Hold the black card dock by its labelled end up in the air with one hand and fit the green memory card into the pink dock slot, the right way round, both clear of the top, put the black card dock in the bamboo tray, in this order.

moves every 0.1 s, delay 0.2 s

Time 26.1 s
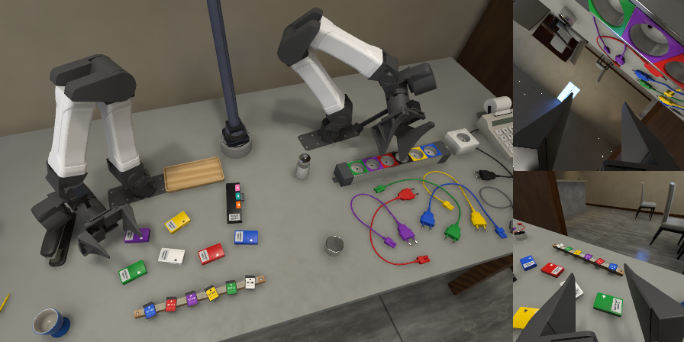C553 R429660322569522431434480427075 L590661382501533406585550518075

hold
R504500502499498502500
R511500505498496505500
R520500511496491511500
R528500517494486517500
R535502524492481523500
R540503527489476528500
R542503528487473531500
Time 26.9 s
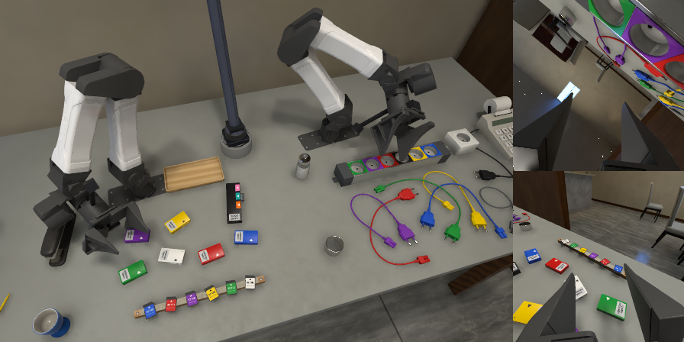C553 R435660325572527437444471423075 L590661382500533406585550518075

R542503526487472533500
R540503525487472534500
R537503524487472534483
R534504523487472533500
R533504523487472533500
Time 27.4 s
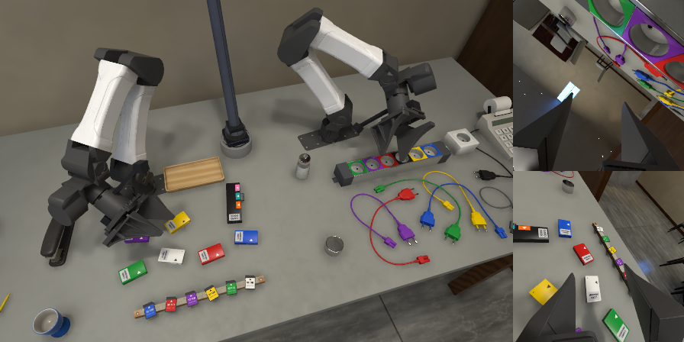C553 R452661335575552459495442418075 L590661382501533406585550518075

R533503523487473533500
R534503522486472534500
R534503521486472533500
R535504521486472533500
R535507522487472534500
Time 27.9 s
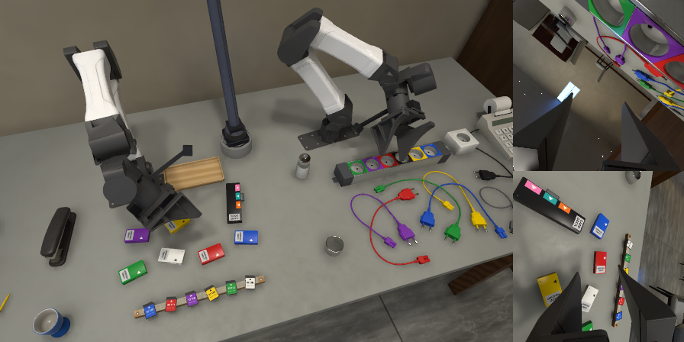C553 R467663345556579474555441441058 L590661382500533406585550518075

R535511521487472535500
R532517517488474532500
R527524514489476528500
R517529508491480524500
R507530503493483520500
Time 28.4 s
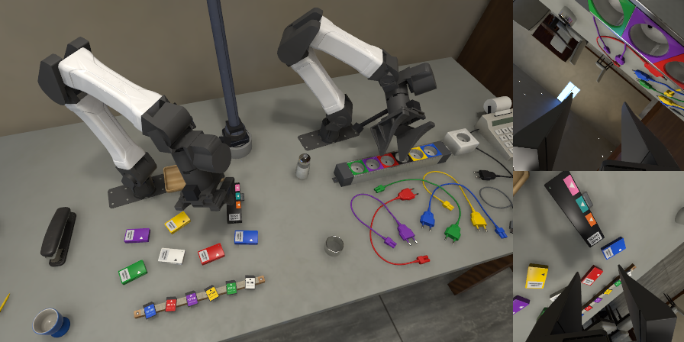C553 R482666353524593473594471481058 L590661382500533406585550518075

R501525500494487515500
R500518499496491510500
R502511499497495506500
hold
hold
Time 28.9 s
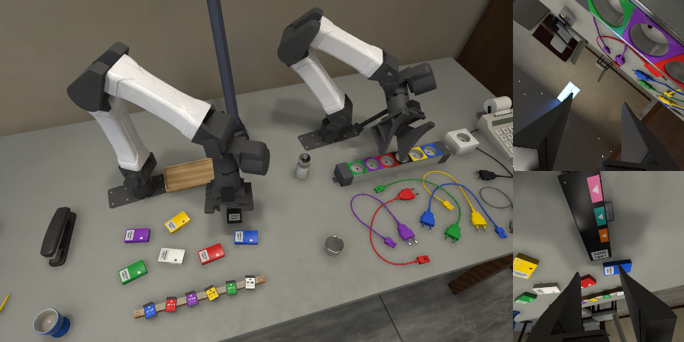C553 R486677355504594467600498506058 L590661382500533406585550518075

R501500500500499500500
hold
hold
R503504500500500499500
R504510501501501498500
R504517502502501498500
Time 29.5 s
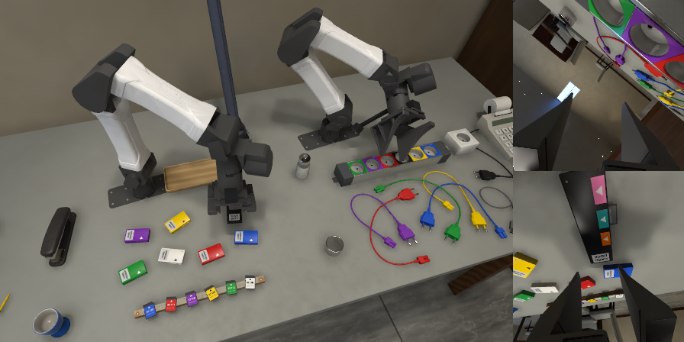C553 R486679355502594466600500508058 L590661382500533406585550518075

R503521502502501499500
R502521501502501499500
R501517499
R500513499
R499510499
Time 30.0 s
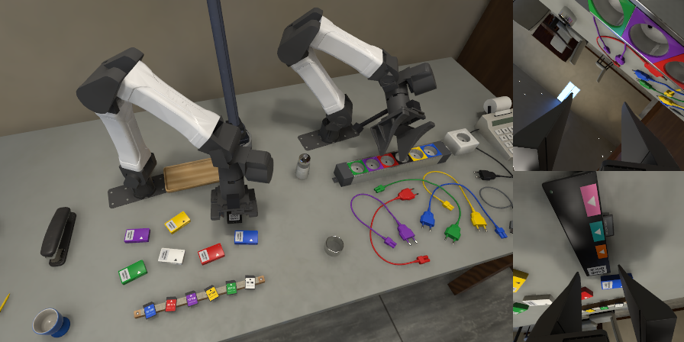C553 R487685355505595468600497506058 L590661382500533406585550518075

hold
hold
hold
R498503500
R497503500501500501460
R497502500501500501460
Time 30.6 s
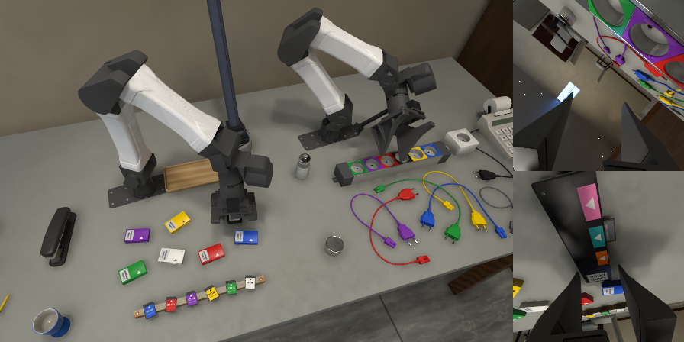C553 R487688355505595468600497506058 L590661382500533406585550518075

R498502500500500500460
R498502500500500500490
R498502500500500500490
R498502501500500501490
R498501500
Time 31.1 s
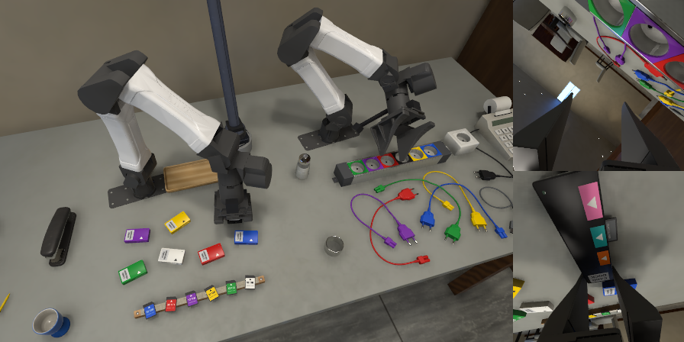C553 R487688355505595468600497506039 L590661382501533406585550518075

R500497499501498500500
R502493500501494500500
R507490501501484500500
R513488502500474499500
R516489503499467498500
R516491506499462498500
R516494509499460498500
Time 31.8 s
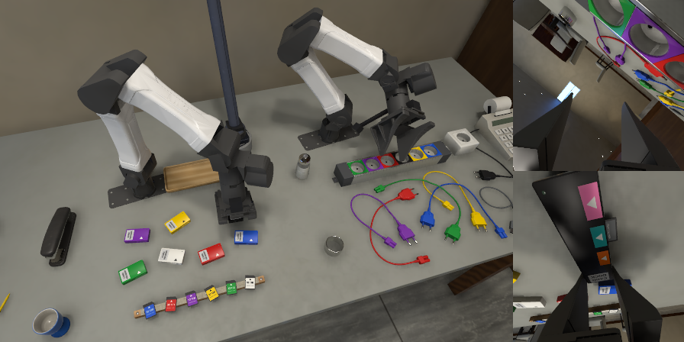C553 R488686355509595470598498521039 L590661382500533406585550518075

R516496510499459498500
R515498510500461497500
R514501510500464498500
R511505509500470498500
R508508508499477499500
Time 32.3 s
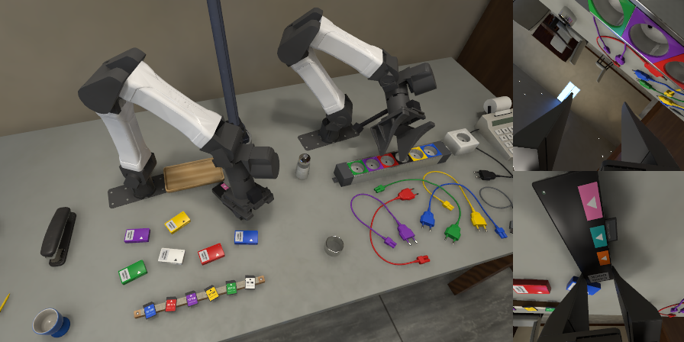C553 R494685358525595479571497571039 L590661382501533406585550518075

R504509505500486499500
R501508503
R500506503
hold
R500502501500499500500
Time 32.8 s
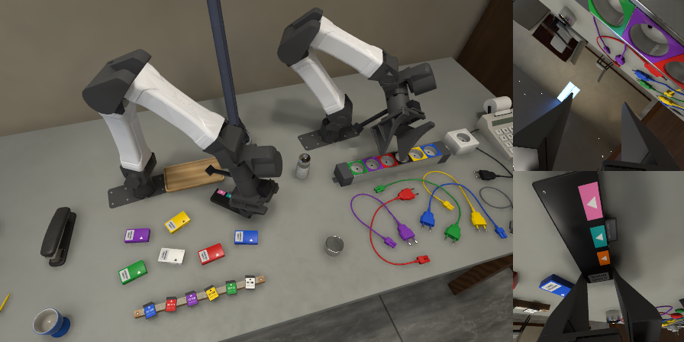C553 R497687361532594488546496589039 L590661382500533406585550518075

hold
R500502502500499500516 L499500499
L494499496501503499500
L488497491502507497500
R499498501 L479494482504515495500
R500492501 L472491474505522492500
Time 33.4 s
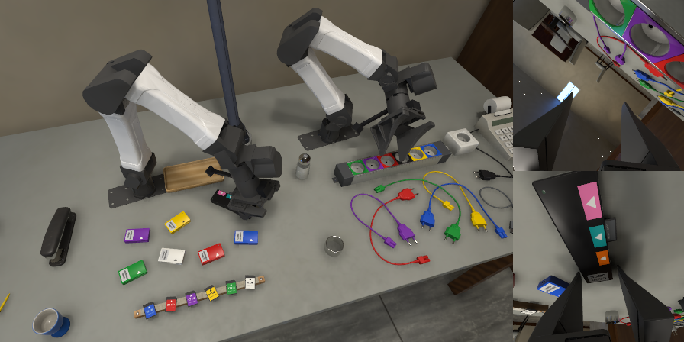C553 R497688361532594488545496589055 L590661381500533406585549517075

R500483501 L467488466506530489500
R501474499500500500500 L463489461506535487500
R502466493501502500500 L461491460506538486500
R501463486503506501500 L458494462505540485500
R498466475505510503500 L457496466504541485500
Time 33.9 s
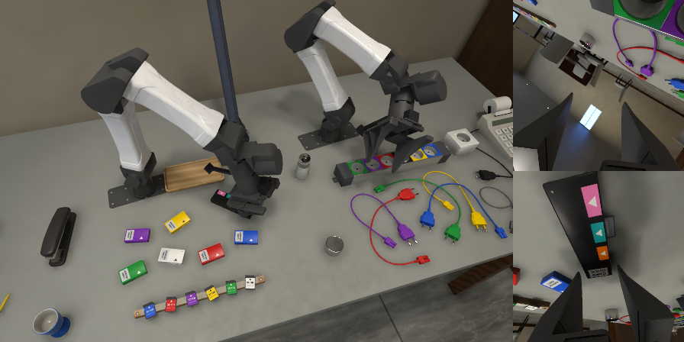C553 R496684361531594488546496589055 L578657370472541413592538489075

R494471467506514504500 L454498469503541485500
R493479460507516505500 L451501472502541485500
R493485456507518506500 L446503474500541486483
R493488454508519506500 L443505478499542486500
R492489453509520506500 L440506483498542487500
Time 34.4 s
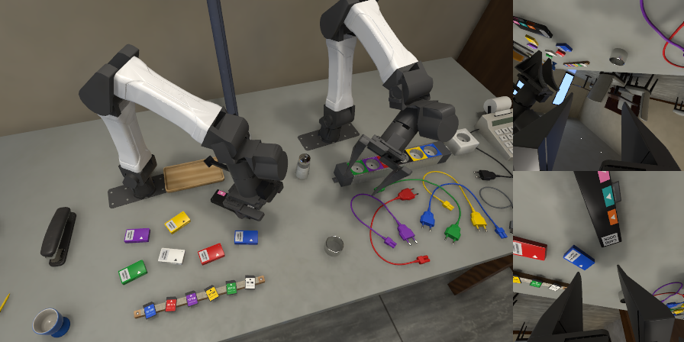C553 R496671350526596490558493581055 L559655356438555443576521438075

R491490453509521506500 L435509489498542487500
R492492454510521507500 L430511494497541489500
R491493455510521507500 L428513498496539490500
R491495455510521507500 L428515503496538491500
R490496455509521507500 L431520510496536491500
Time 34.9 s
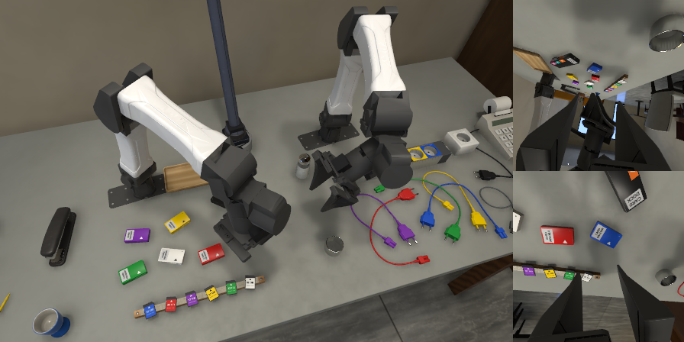C553 R492666330515599496580491560055 L533658349427567484528508404058

R491498455509521506479 L436526516496534493500
R492504456507520504500 L448531521497529494500
R492512458505519502500 L460533522498524495500
R494521469505516503500 L472531519498519496500
R496526482507513504500 L481527515498514498500
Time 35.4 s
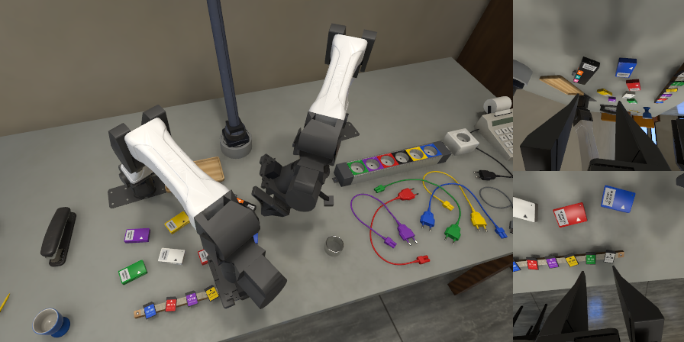C553 R489664311506600505594493532034 L505667353435575516477501403058

R498527492507510505500 L490522512499510498500
R499524498506507504500 L495517509499506499500
R500517501504505503500 L498511505500504499500
R500511502 L499507503500502499500
R499507501502502501500
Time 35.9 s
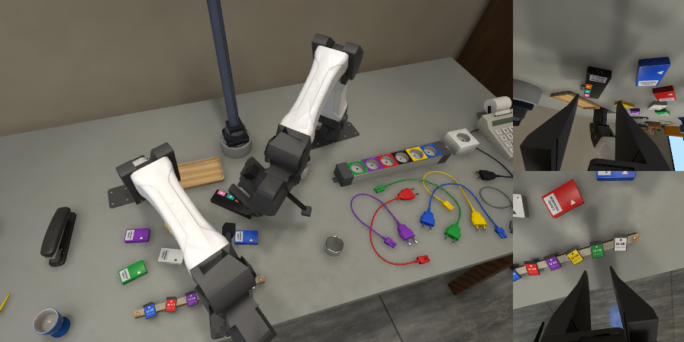C553 R487674303502599512599497514034 L497676359442577526458499409058

hold
R500504501
hold
L500504501
R499507501 L499507501
R499512502 L498511502501500499500
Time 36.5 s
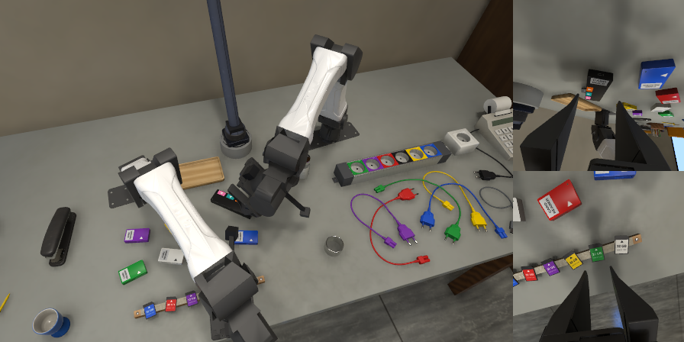C553 R487676303501599514599498512034 L497677359443577527457500410058

R499517503 L498514503502500498500
R499519502501501500500 L498517504
R499517501 L498518504502500498500
R501515502 L498519503
R501512501 L499516502
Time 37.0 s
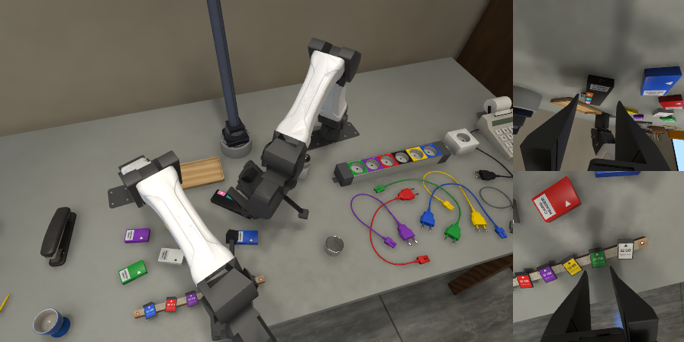C553 R487682304500599515599498511034 L496681360444578528457501410058

R500510501 L499513501
R500507501 L499509501
R500508501501501500500 L499507501
hold
R501508502
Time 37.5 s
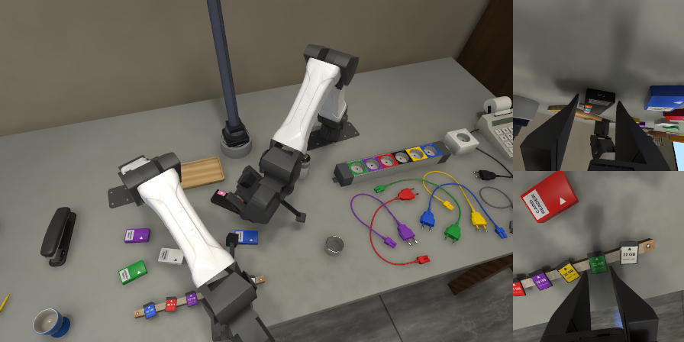C553 R487686305501599514599498512034 L495687361444578529457502410058

hold
hold
R502508500
R502507499
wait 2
R502503499
R500500499
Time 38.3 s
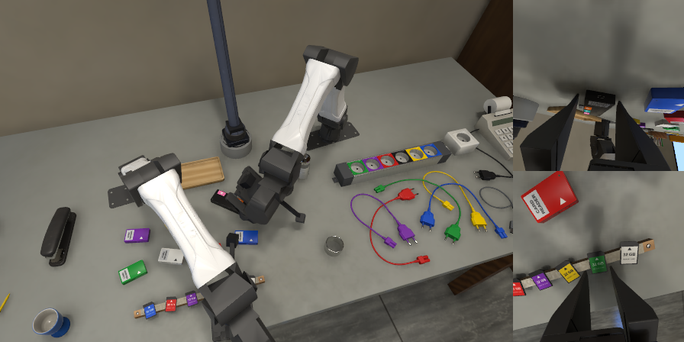C553 R487686304500599515599498511034 L495687361444578529457502410058

R501501499500500500500
R502503499
R501505497
R501506497
R502505499
hold
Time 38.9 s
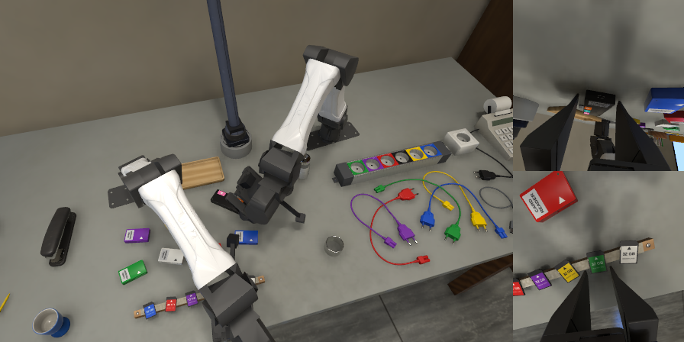C553 R487686304500599515599499511034 L495687361444578529457502410058

hold
hold
R500502501 L500503501
R499502502500500500466 L500502501500500499460
R498502502 L500502501500500499460
L500502500500500499460
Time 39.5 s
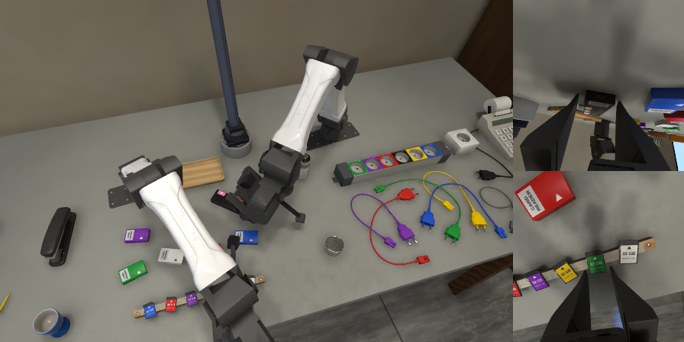C553 R488687304500599514599498511034 L495687361444578529457502410054

L500502500500500499490
L500502501500500499490
L500502500500500499490
R500498501 L500501500
R500493501 L499496501
R498486500 L499489501
R496475499500501500500 L499478499500499500500
R492465501500502499500 L498467496498496501500
R480459502498511496500 L490459491495488504500
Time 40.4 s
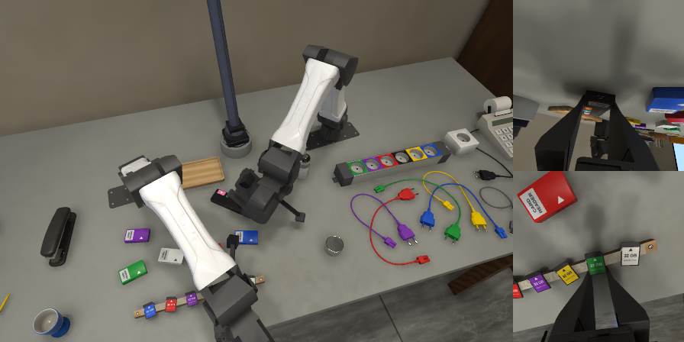C553 R487686304500599515599499511023 L495686361445578529457503410039

R467459503496522493500 L482457485493478507500
R458464505495530491500 L474461480491472509500
R457471507495534490500 L470468479491469509500
R459476509495535489500 L469476479491468509500
R461480509495535488500 L469480478490467510500
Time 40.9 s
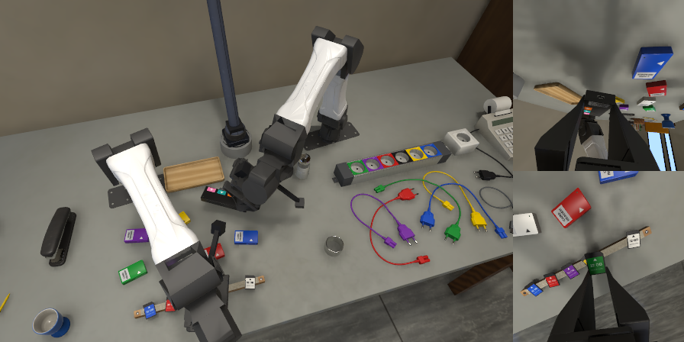C553 R477671305509599510599492491023 L490672357436576512477496403039

R462482506495535488500 L470481477490467510500
R463485504495536488500 L470480477489467510500
R463486503495536488500 L470479477489467511500
R463487504495536488500 L470480478489467511500
R462486504494536488500 L470481478489468511500
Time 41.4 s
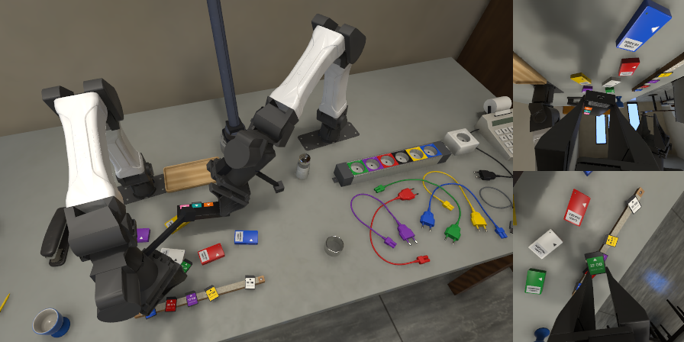C553 R460663307526596493579474444023 L478666348433568470527484405039

R460485504494536488500 L470485477489467510500
R458485504494536489500 L470486477489467510500
R456485504495535488500 L470485476489467511500
R456485505495534489500 L469483476489469511500
R457485505495532489500 L468482477489470510500
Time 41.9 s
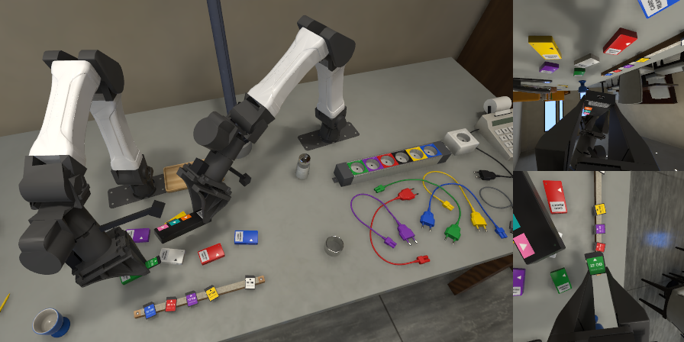C553 R443657308531590468535458416023 L467661339451553431570478432039

R460484505495529490500 L468482479490473510500
R465483504496525491500 L471484482491477509500
R483484502497518494500 L475487485493481507500
R502487500498511496500 L480490487494485505500
R511492500 L485492490496489504500
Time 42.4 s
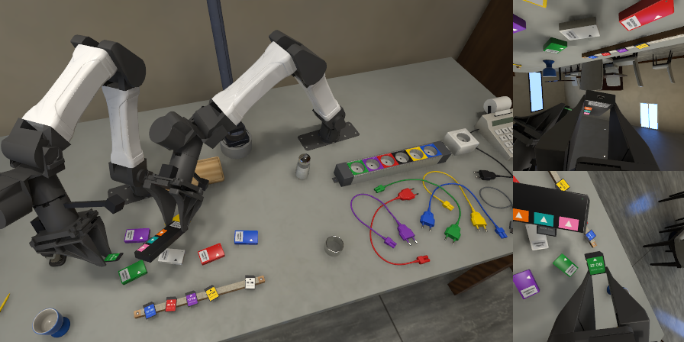C553 R425650309525582449488450414023 L456656330480539410594481471039

R512496499500503499500 L489493493497493503500
L493494495
R504500500 L496494497498498502500
hold
hold
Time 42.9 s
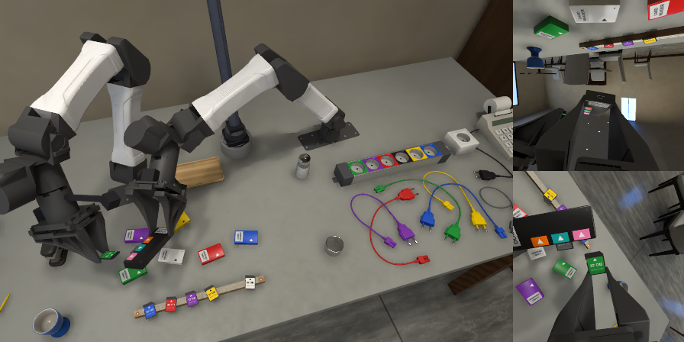C553 R427646309522581445477450417023 L450654326492534406598484486039

R502503500500501501500
R504506500501502501500
R505509500501503501500
R505510499501504502500
R504507499
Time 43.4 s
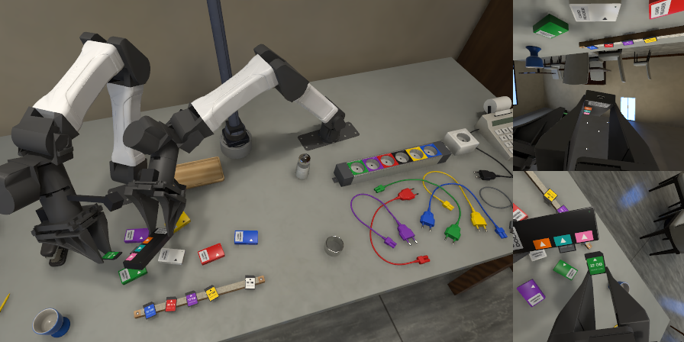C553 R428647309521581445477450417023 L450654326493534406598484487039

R504504500
R503502500
R502501500
hold
hold
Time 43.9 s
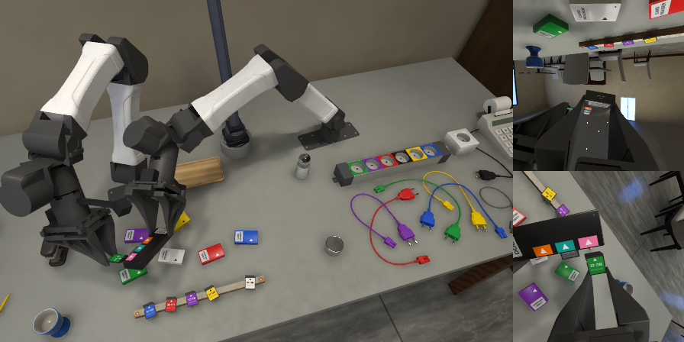C553 R430649309518582445475450417023 L450654326493534406598484487039

R502501500 L497495499
R503501500501500501500 L496495499499500502500
R503501500 L496495500499501502500
R503500500 L495497501500501502500
R505498499500500499500 L494497501500502502500
R507497499499499498500 L493497503500502502500
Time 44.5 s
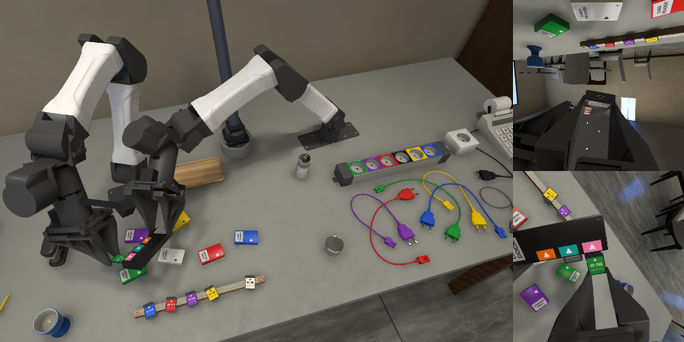C553 R431650309518582446475451417023 L450654326492534406598484486039

R512494498498498497500 L489497505500504502500
R516492497497497497500 L485498507500506503500
R515492498 L484498508
R514492498498496496500
hold
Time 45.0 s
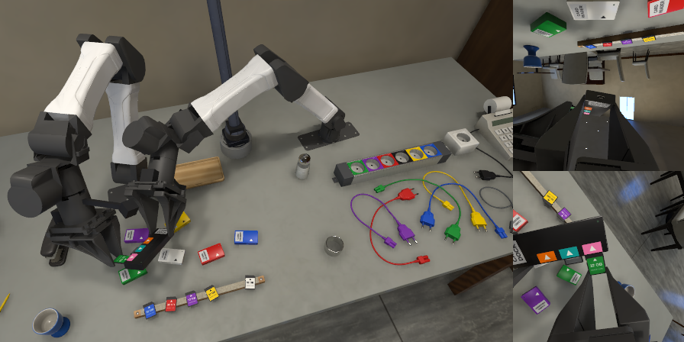C553 R433650308517582446475451417023 L450654326493533406598484487039

hold
R507493498497496496500 L486496505500505503500
R503494498 L491494502500503503500
R499496499498497497500 L495493500499501502500
R497499500 L497493499498500502500
R498500500500499499500 L498493499
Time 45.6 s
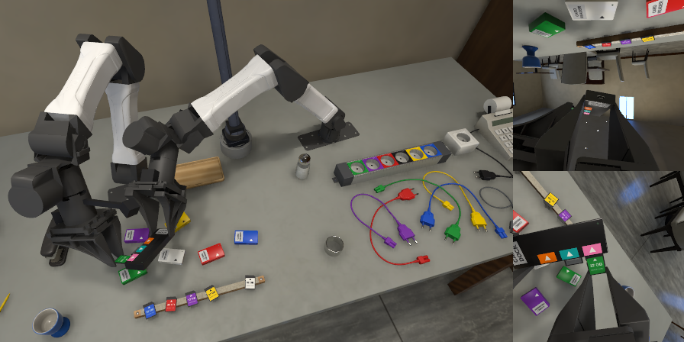C553 R433649308519582446475450417023 L451654326494533406598483488039

hold
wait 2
R499499499500500499500
R498498499499501499500
R498498499
hold
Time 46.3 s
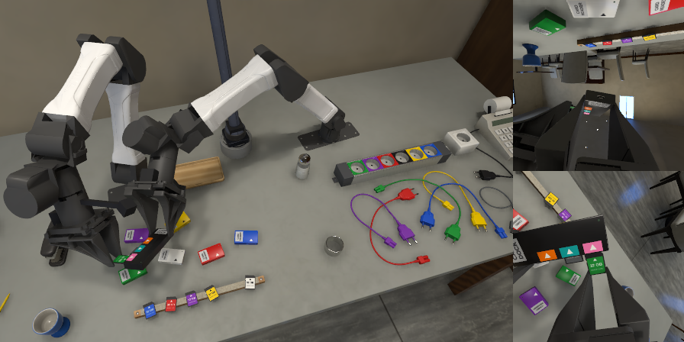C553 R432649308520582446476450417023 L451653325494533406598484488039

hold
R500498499499500499500 L498495500
R500498499499500498500 L497495500
L496496500500501502500
L495496500500502502500
L493496501500503503500
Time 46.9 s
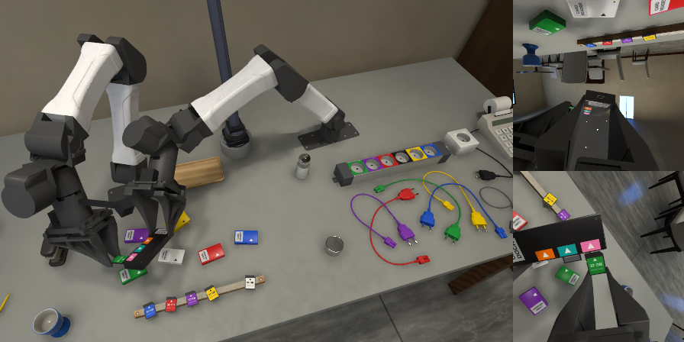C553 R431649308520581445474450417023 L451653325494533406598484488039

L493496502
R502499499 L492497502500503502500
R506497499499499499500 L492497502500503502500
R511495499498498499500 L489497504500504502500
R517493499497497499500 L486497506500504502500
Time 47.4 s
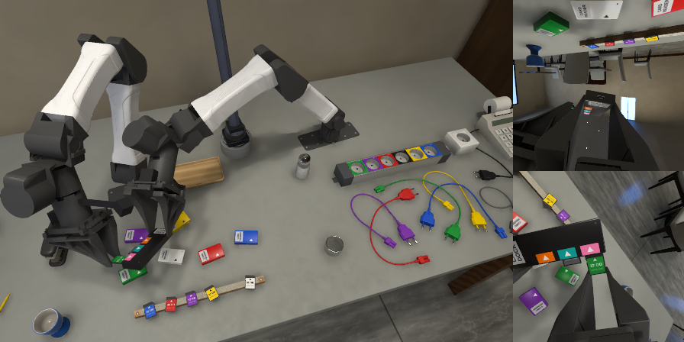C553 R432649308520581445474450417023 L450653326492534406598484486039

R517493499497496498500
L485498506500505503500
hold
hold
R517492499498496496500 L477501510502509504500
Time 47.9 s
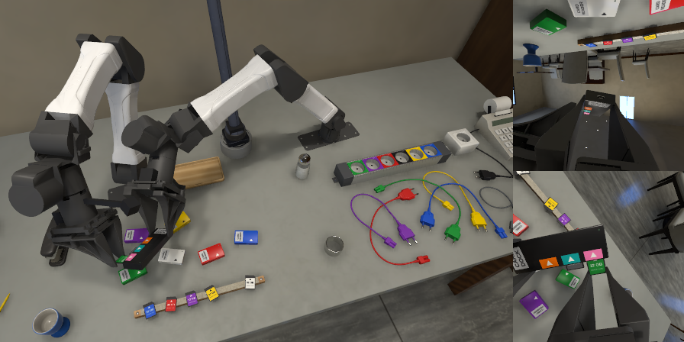C553 R434648308520581444475449418023 L450653326493533406598484487039

R525489498498495494500 L472502514502511504500
R526487498497494493500 L469502516503513505500
R524486498496493493500 L466502517503514505500
R521486499496492493500 L463504519504515505500
R519486498 L464503518
R514490498497494496500 L472500513502511505500
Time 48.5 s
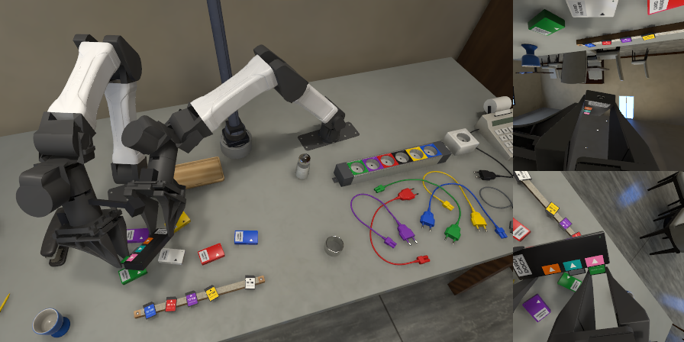C553 R437648307521581445475450417023 L450653326493533406598483487039

R508494499498497498500 L483498508501506504500
R503498499500499500500 L494494502499501503500
R498501499501501502500 L503492497498498502500
R498502499 L504491497497497502500
L504491497
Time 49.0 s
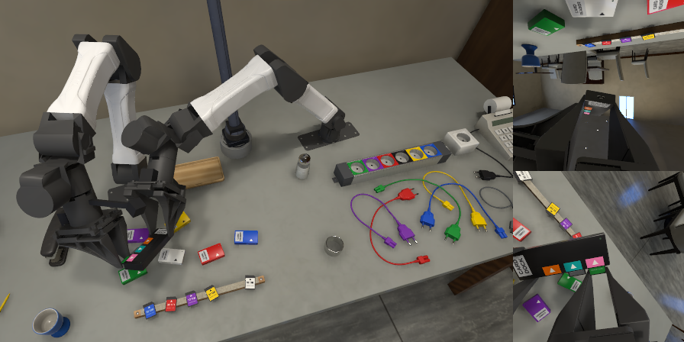C553 R437648307520581445475450417023 L451653325494533406598483488039

R499501500
hold
R500500499 L500491500498499502500
R507495499498497498500 L489495506500504503500
R515490498496494494500 L478499512502510504500
R518488498496493493500 L471501516503513505500
R520487498495492492500 L468503519504514504500
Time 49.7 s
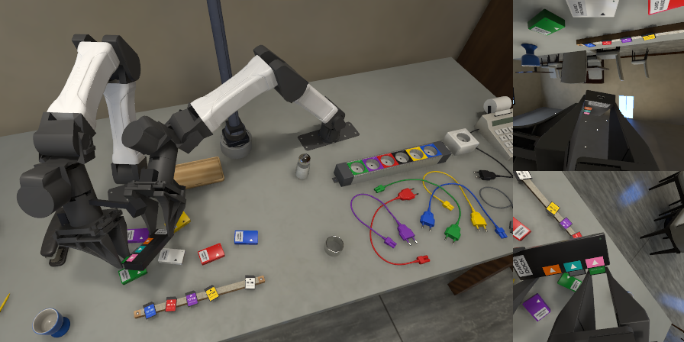C553 R437648307520581445476450417023 L450653325494533406598483488039

R520486498495492492500 L466503520504515504500
R519487498 L466504519
R513491498497495494500 L477501512502510504500
R507495498498497497500 L489498504501504503500
R502500498500499500500 L500495498499499501500
R497503498501501501500 L508491493498495501500
R496503499501502502500 L509490492497495501500
R497502499
hold
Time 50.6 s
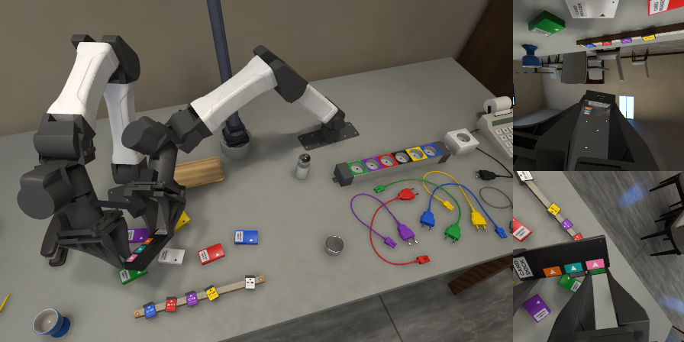C553 R438648307520581446476450417023 L451653325495533406598483489039

hold
R505497499498498498500 L487495503500504503500
R513492498497495494500 L471499511502510504500
R518488498495493492500 L462502516504514505500
R521485499495491490500 L456505521505518506500
R523485501495491490500 L454507524505519506500
R522486501 L457507523504518506500
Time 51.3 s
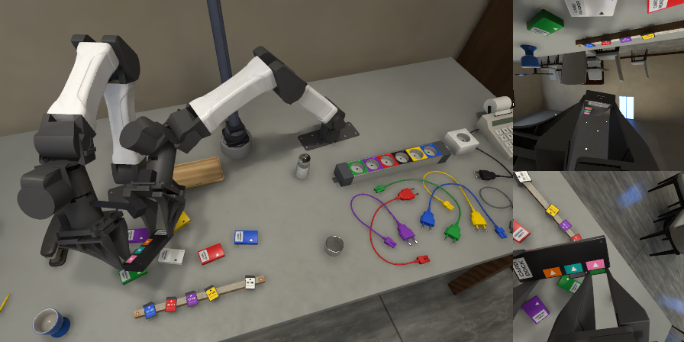C553 R438648306521581445476450417023 L450653325494534406598482487039

R514491501497494494500 L471503514502511505500
R506497501499497498500 L486498504500504504500
R500501502501500500500 L498495498498499503500
R496504503502501502500 L507492494497495502500
R495505503502501502500 L508491494497495502500
R497504503502501502500
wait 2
R498502501501501501510 L501491497498498502500
R499501501500500500503 L497492499499499502500
R497503502 L497490497498499503500
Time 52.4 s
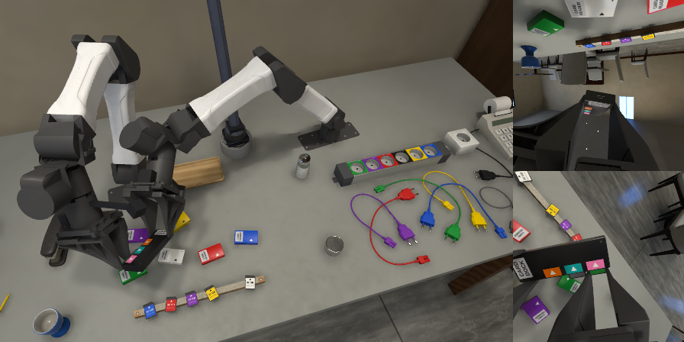C553 R437648306520581445475450417023 L451653324496534406598482489039

R495502501 L499492497498500502500
R491504503 L502495502499502502500
R487505503 L503498511501505501500
R478505503 L510501519504509499500
R468501498 L513502527506514497500
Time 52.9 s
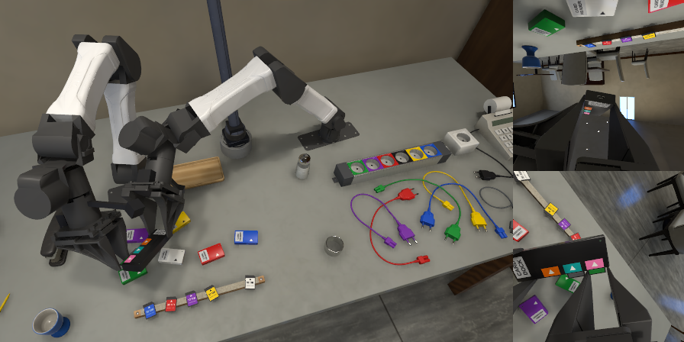C553 R436648306521581444475449417026 L450653325494534406598482487039

R457494492 L516505533508517495500
R457488492498501501519 L514505534508520496500
R460485493499500500500 L513503534508521496500
R467487494 L511501535508522497500
R477491495 L509500533509522497500
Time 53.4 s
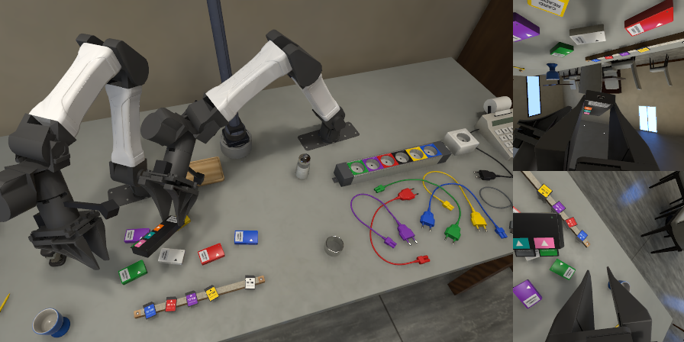C553 R424648306520581445475450417026 L455657335477544413592480466039

R485494497 L508501532509521497500
R492496498 L509502530509521497500
L511503529509521497500
R498498499 L511503528509521497500
L511503527508521497500
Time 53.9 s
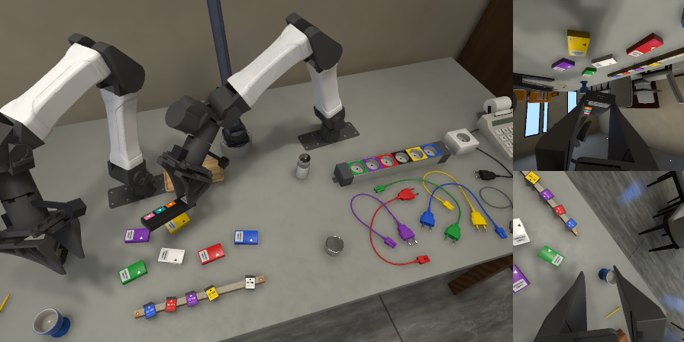C553 R414644305520581445475450417045 L460660350455558432574481435039

L511503529508521497500
L512503531508521497500
L512504533509521497500
L511505534509521497500
L509508537509522496500
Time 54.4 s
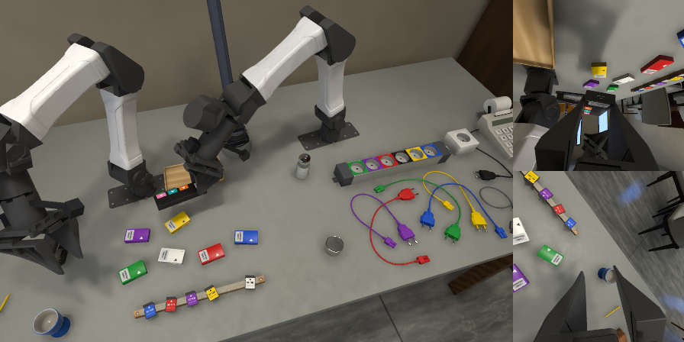C553 R413644305520581445475450417045 L465664363442570458549488414039

L507511541508521497500
L503517542506516498500
L497521543504511499500
L490522538
L488522533
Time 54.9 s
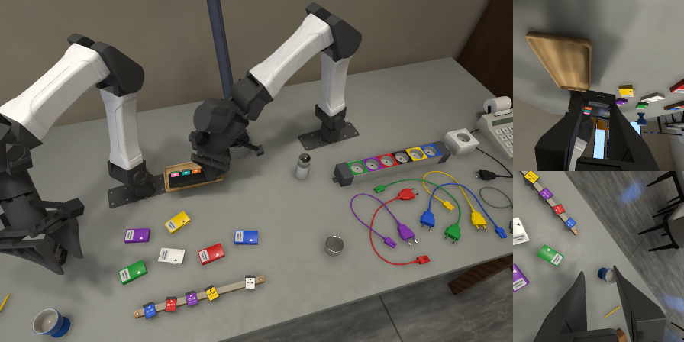C553 R413644305520581445475450417045 L469670379439578486521499402039

L493522530
L499523527
hold
hold
hold
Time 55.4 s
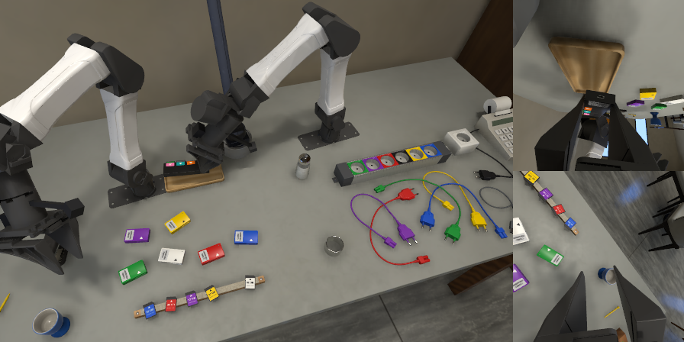C553 R413644305520581445475450417045 L463673387434574485519497402039

hold
L505512510504502496500
L502503504501501499500
L504496502500501500500
L508489502500501501500
L516485505500500500500
L521482507501500499500
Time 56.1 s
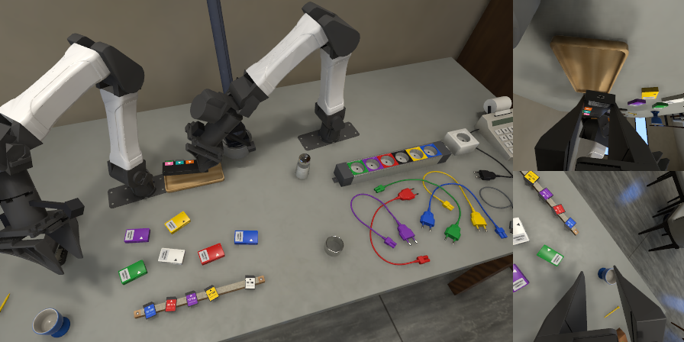C553 R413644305520581445475450417045 L463672387434573484519496402039

L525482507502500496500
L526486507503500493500
L521499507505499490500
L511510506505499489500
L503515503504499491500
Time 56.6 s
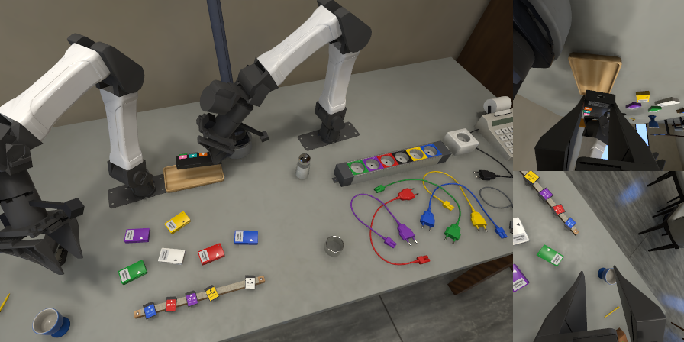C553 R413644305520581445475450417045 L473669391441579487519498402039

L497516500503499494500
L495512500
L495507500
L495502500
L495500499499500501500
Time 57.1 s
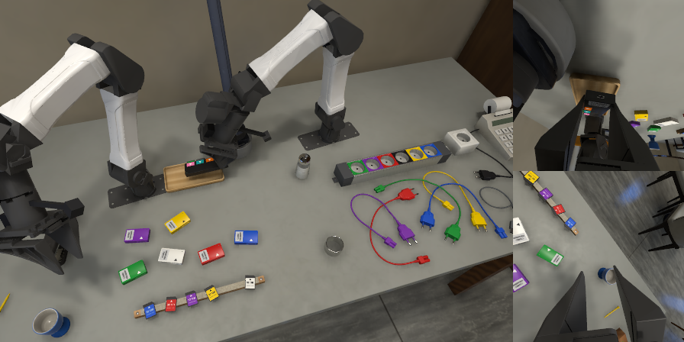C553 R413644305520581445475450417045 L476675393451587492520502402039

hold
L497500499
L497499499
L496503497
L495508496
L490509496
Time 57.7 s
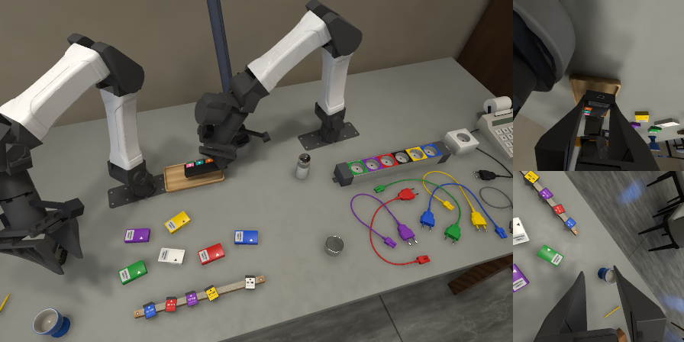C553 R413644305520581445475450417045 L475676393451587492520502402039

L486508496
L483508495499500504500
L480507495498500508500
L480508496496500512500
L483510498496500513500
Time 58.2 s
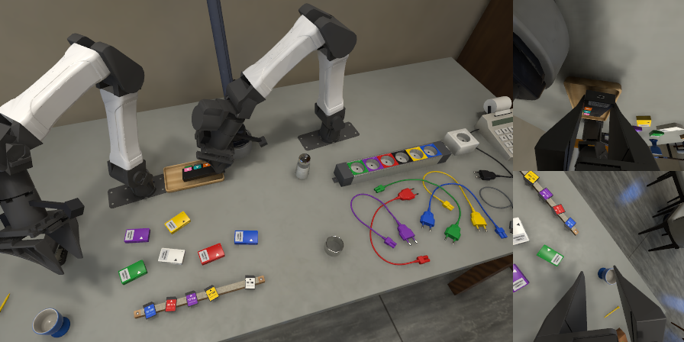C553 R413644305520581445475450417045 L472680392451587492520502402039

L488513500497500510500
L492510500498500507500
L496508501
L499507501
L500506502
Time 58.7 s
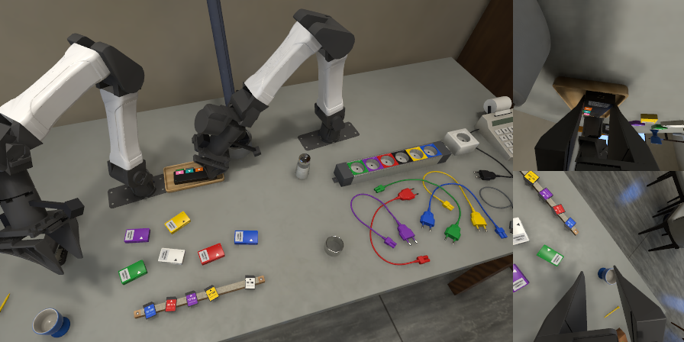C553 R413644305520581445475450417045 L466684390439578487520500402039

hold
L502507502
hold
L502506503501501499510
L501505502501500499507
L500502501
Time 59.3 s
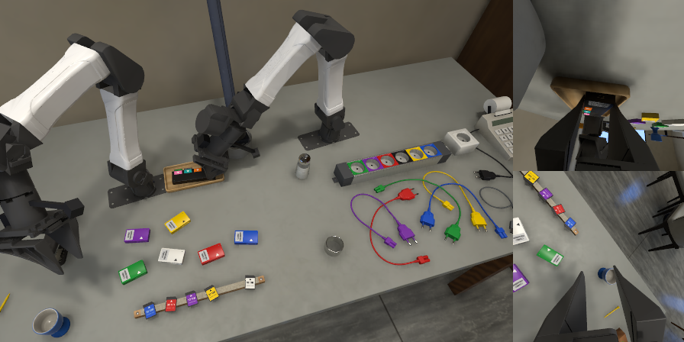C553 R413644305520581445475450417045 L465685390437577487520500402039

L500496499
L500489500
L501477498
L502467494499500501511
L506459488
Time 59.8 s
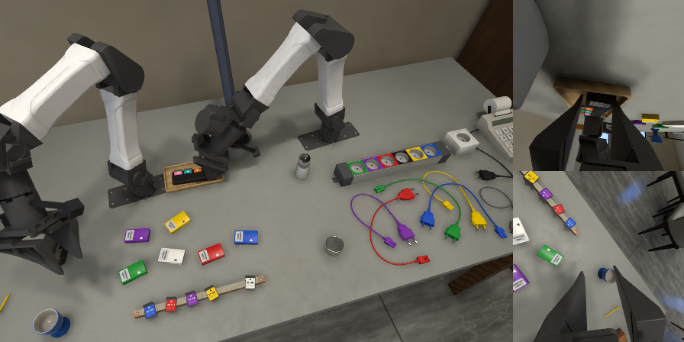C553 R413644305520581445475450417045 L466684390438578487521500402046

L511458482
L515463480
L516470481
L513478486
L509483491
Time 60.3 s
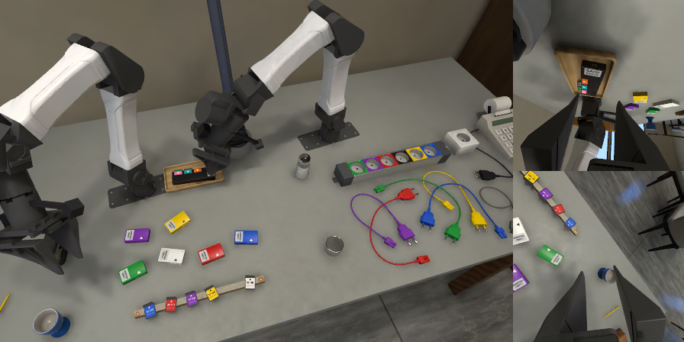C553 R413644305520581445475450417045 L469670385438577487521500402057

hold
L502493498
hold
hold
hold
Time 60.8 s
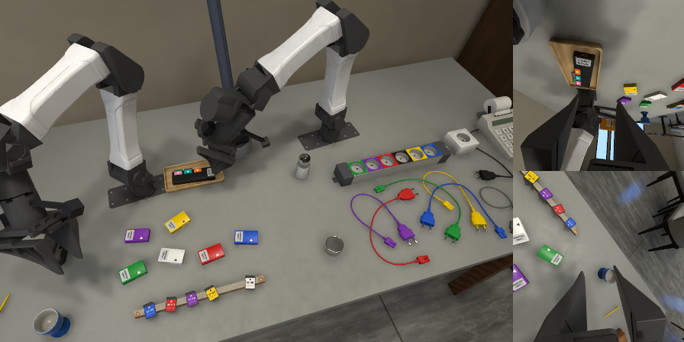C553 R413644305520581445475450417045 L473665381438578487521500402057

hold
hold
hold
hold
hold
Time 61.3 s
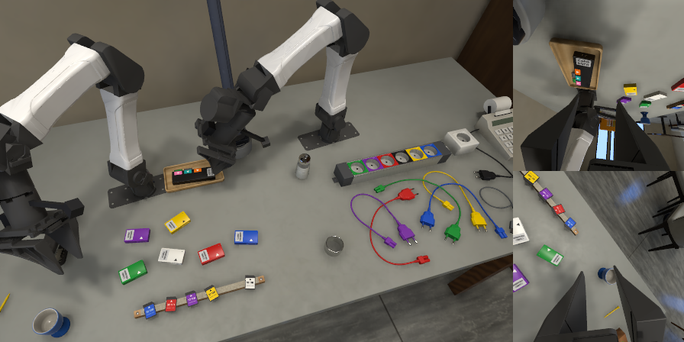C553 R413644305520581445475450417045 L473665381438578487521500402057

hold
hold
hold
hold
hold
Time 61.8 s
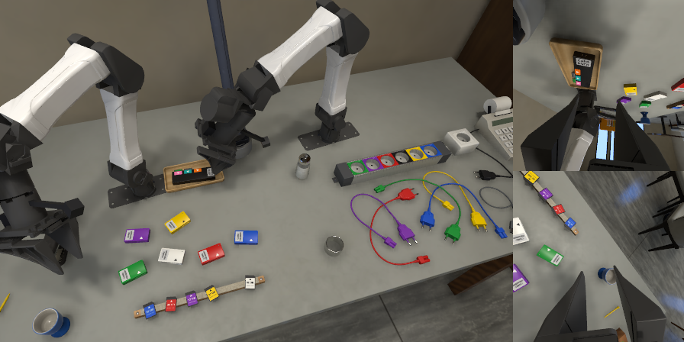C553 R413644305520581445475450417045 L473665381438578487521500402057

done
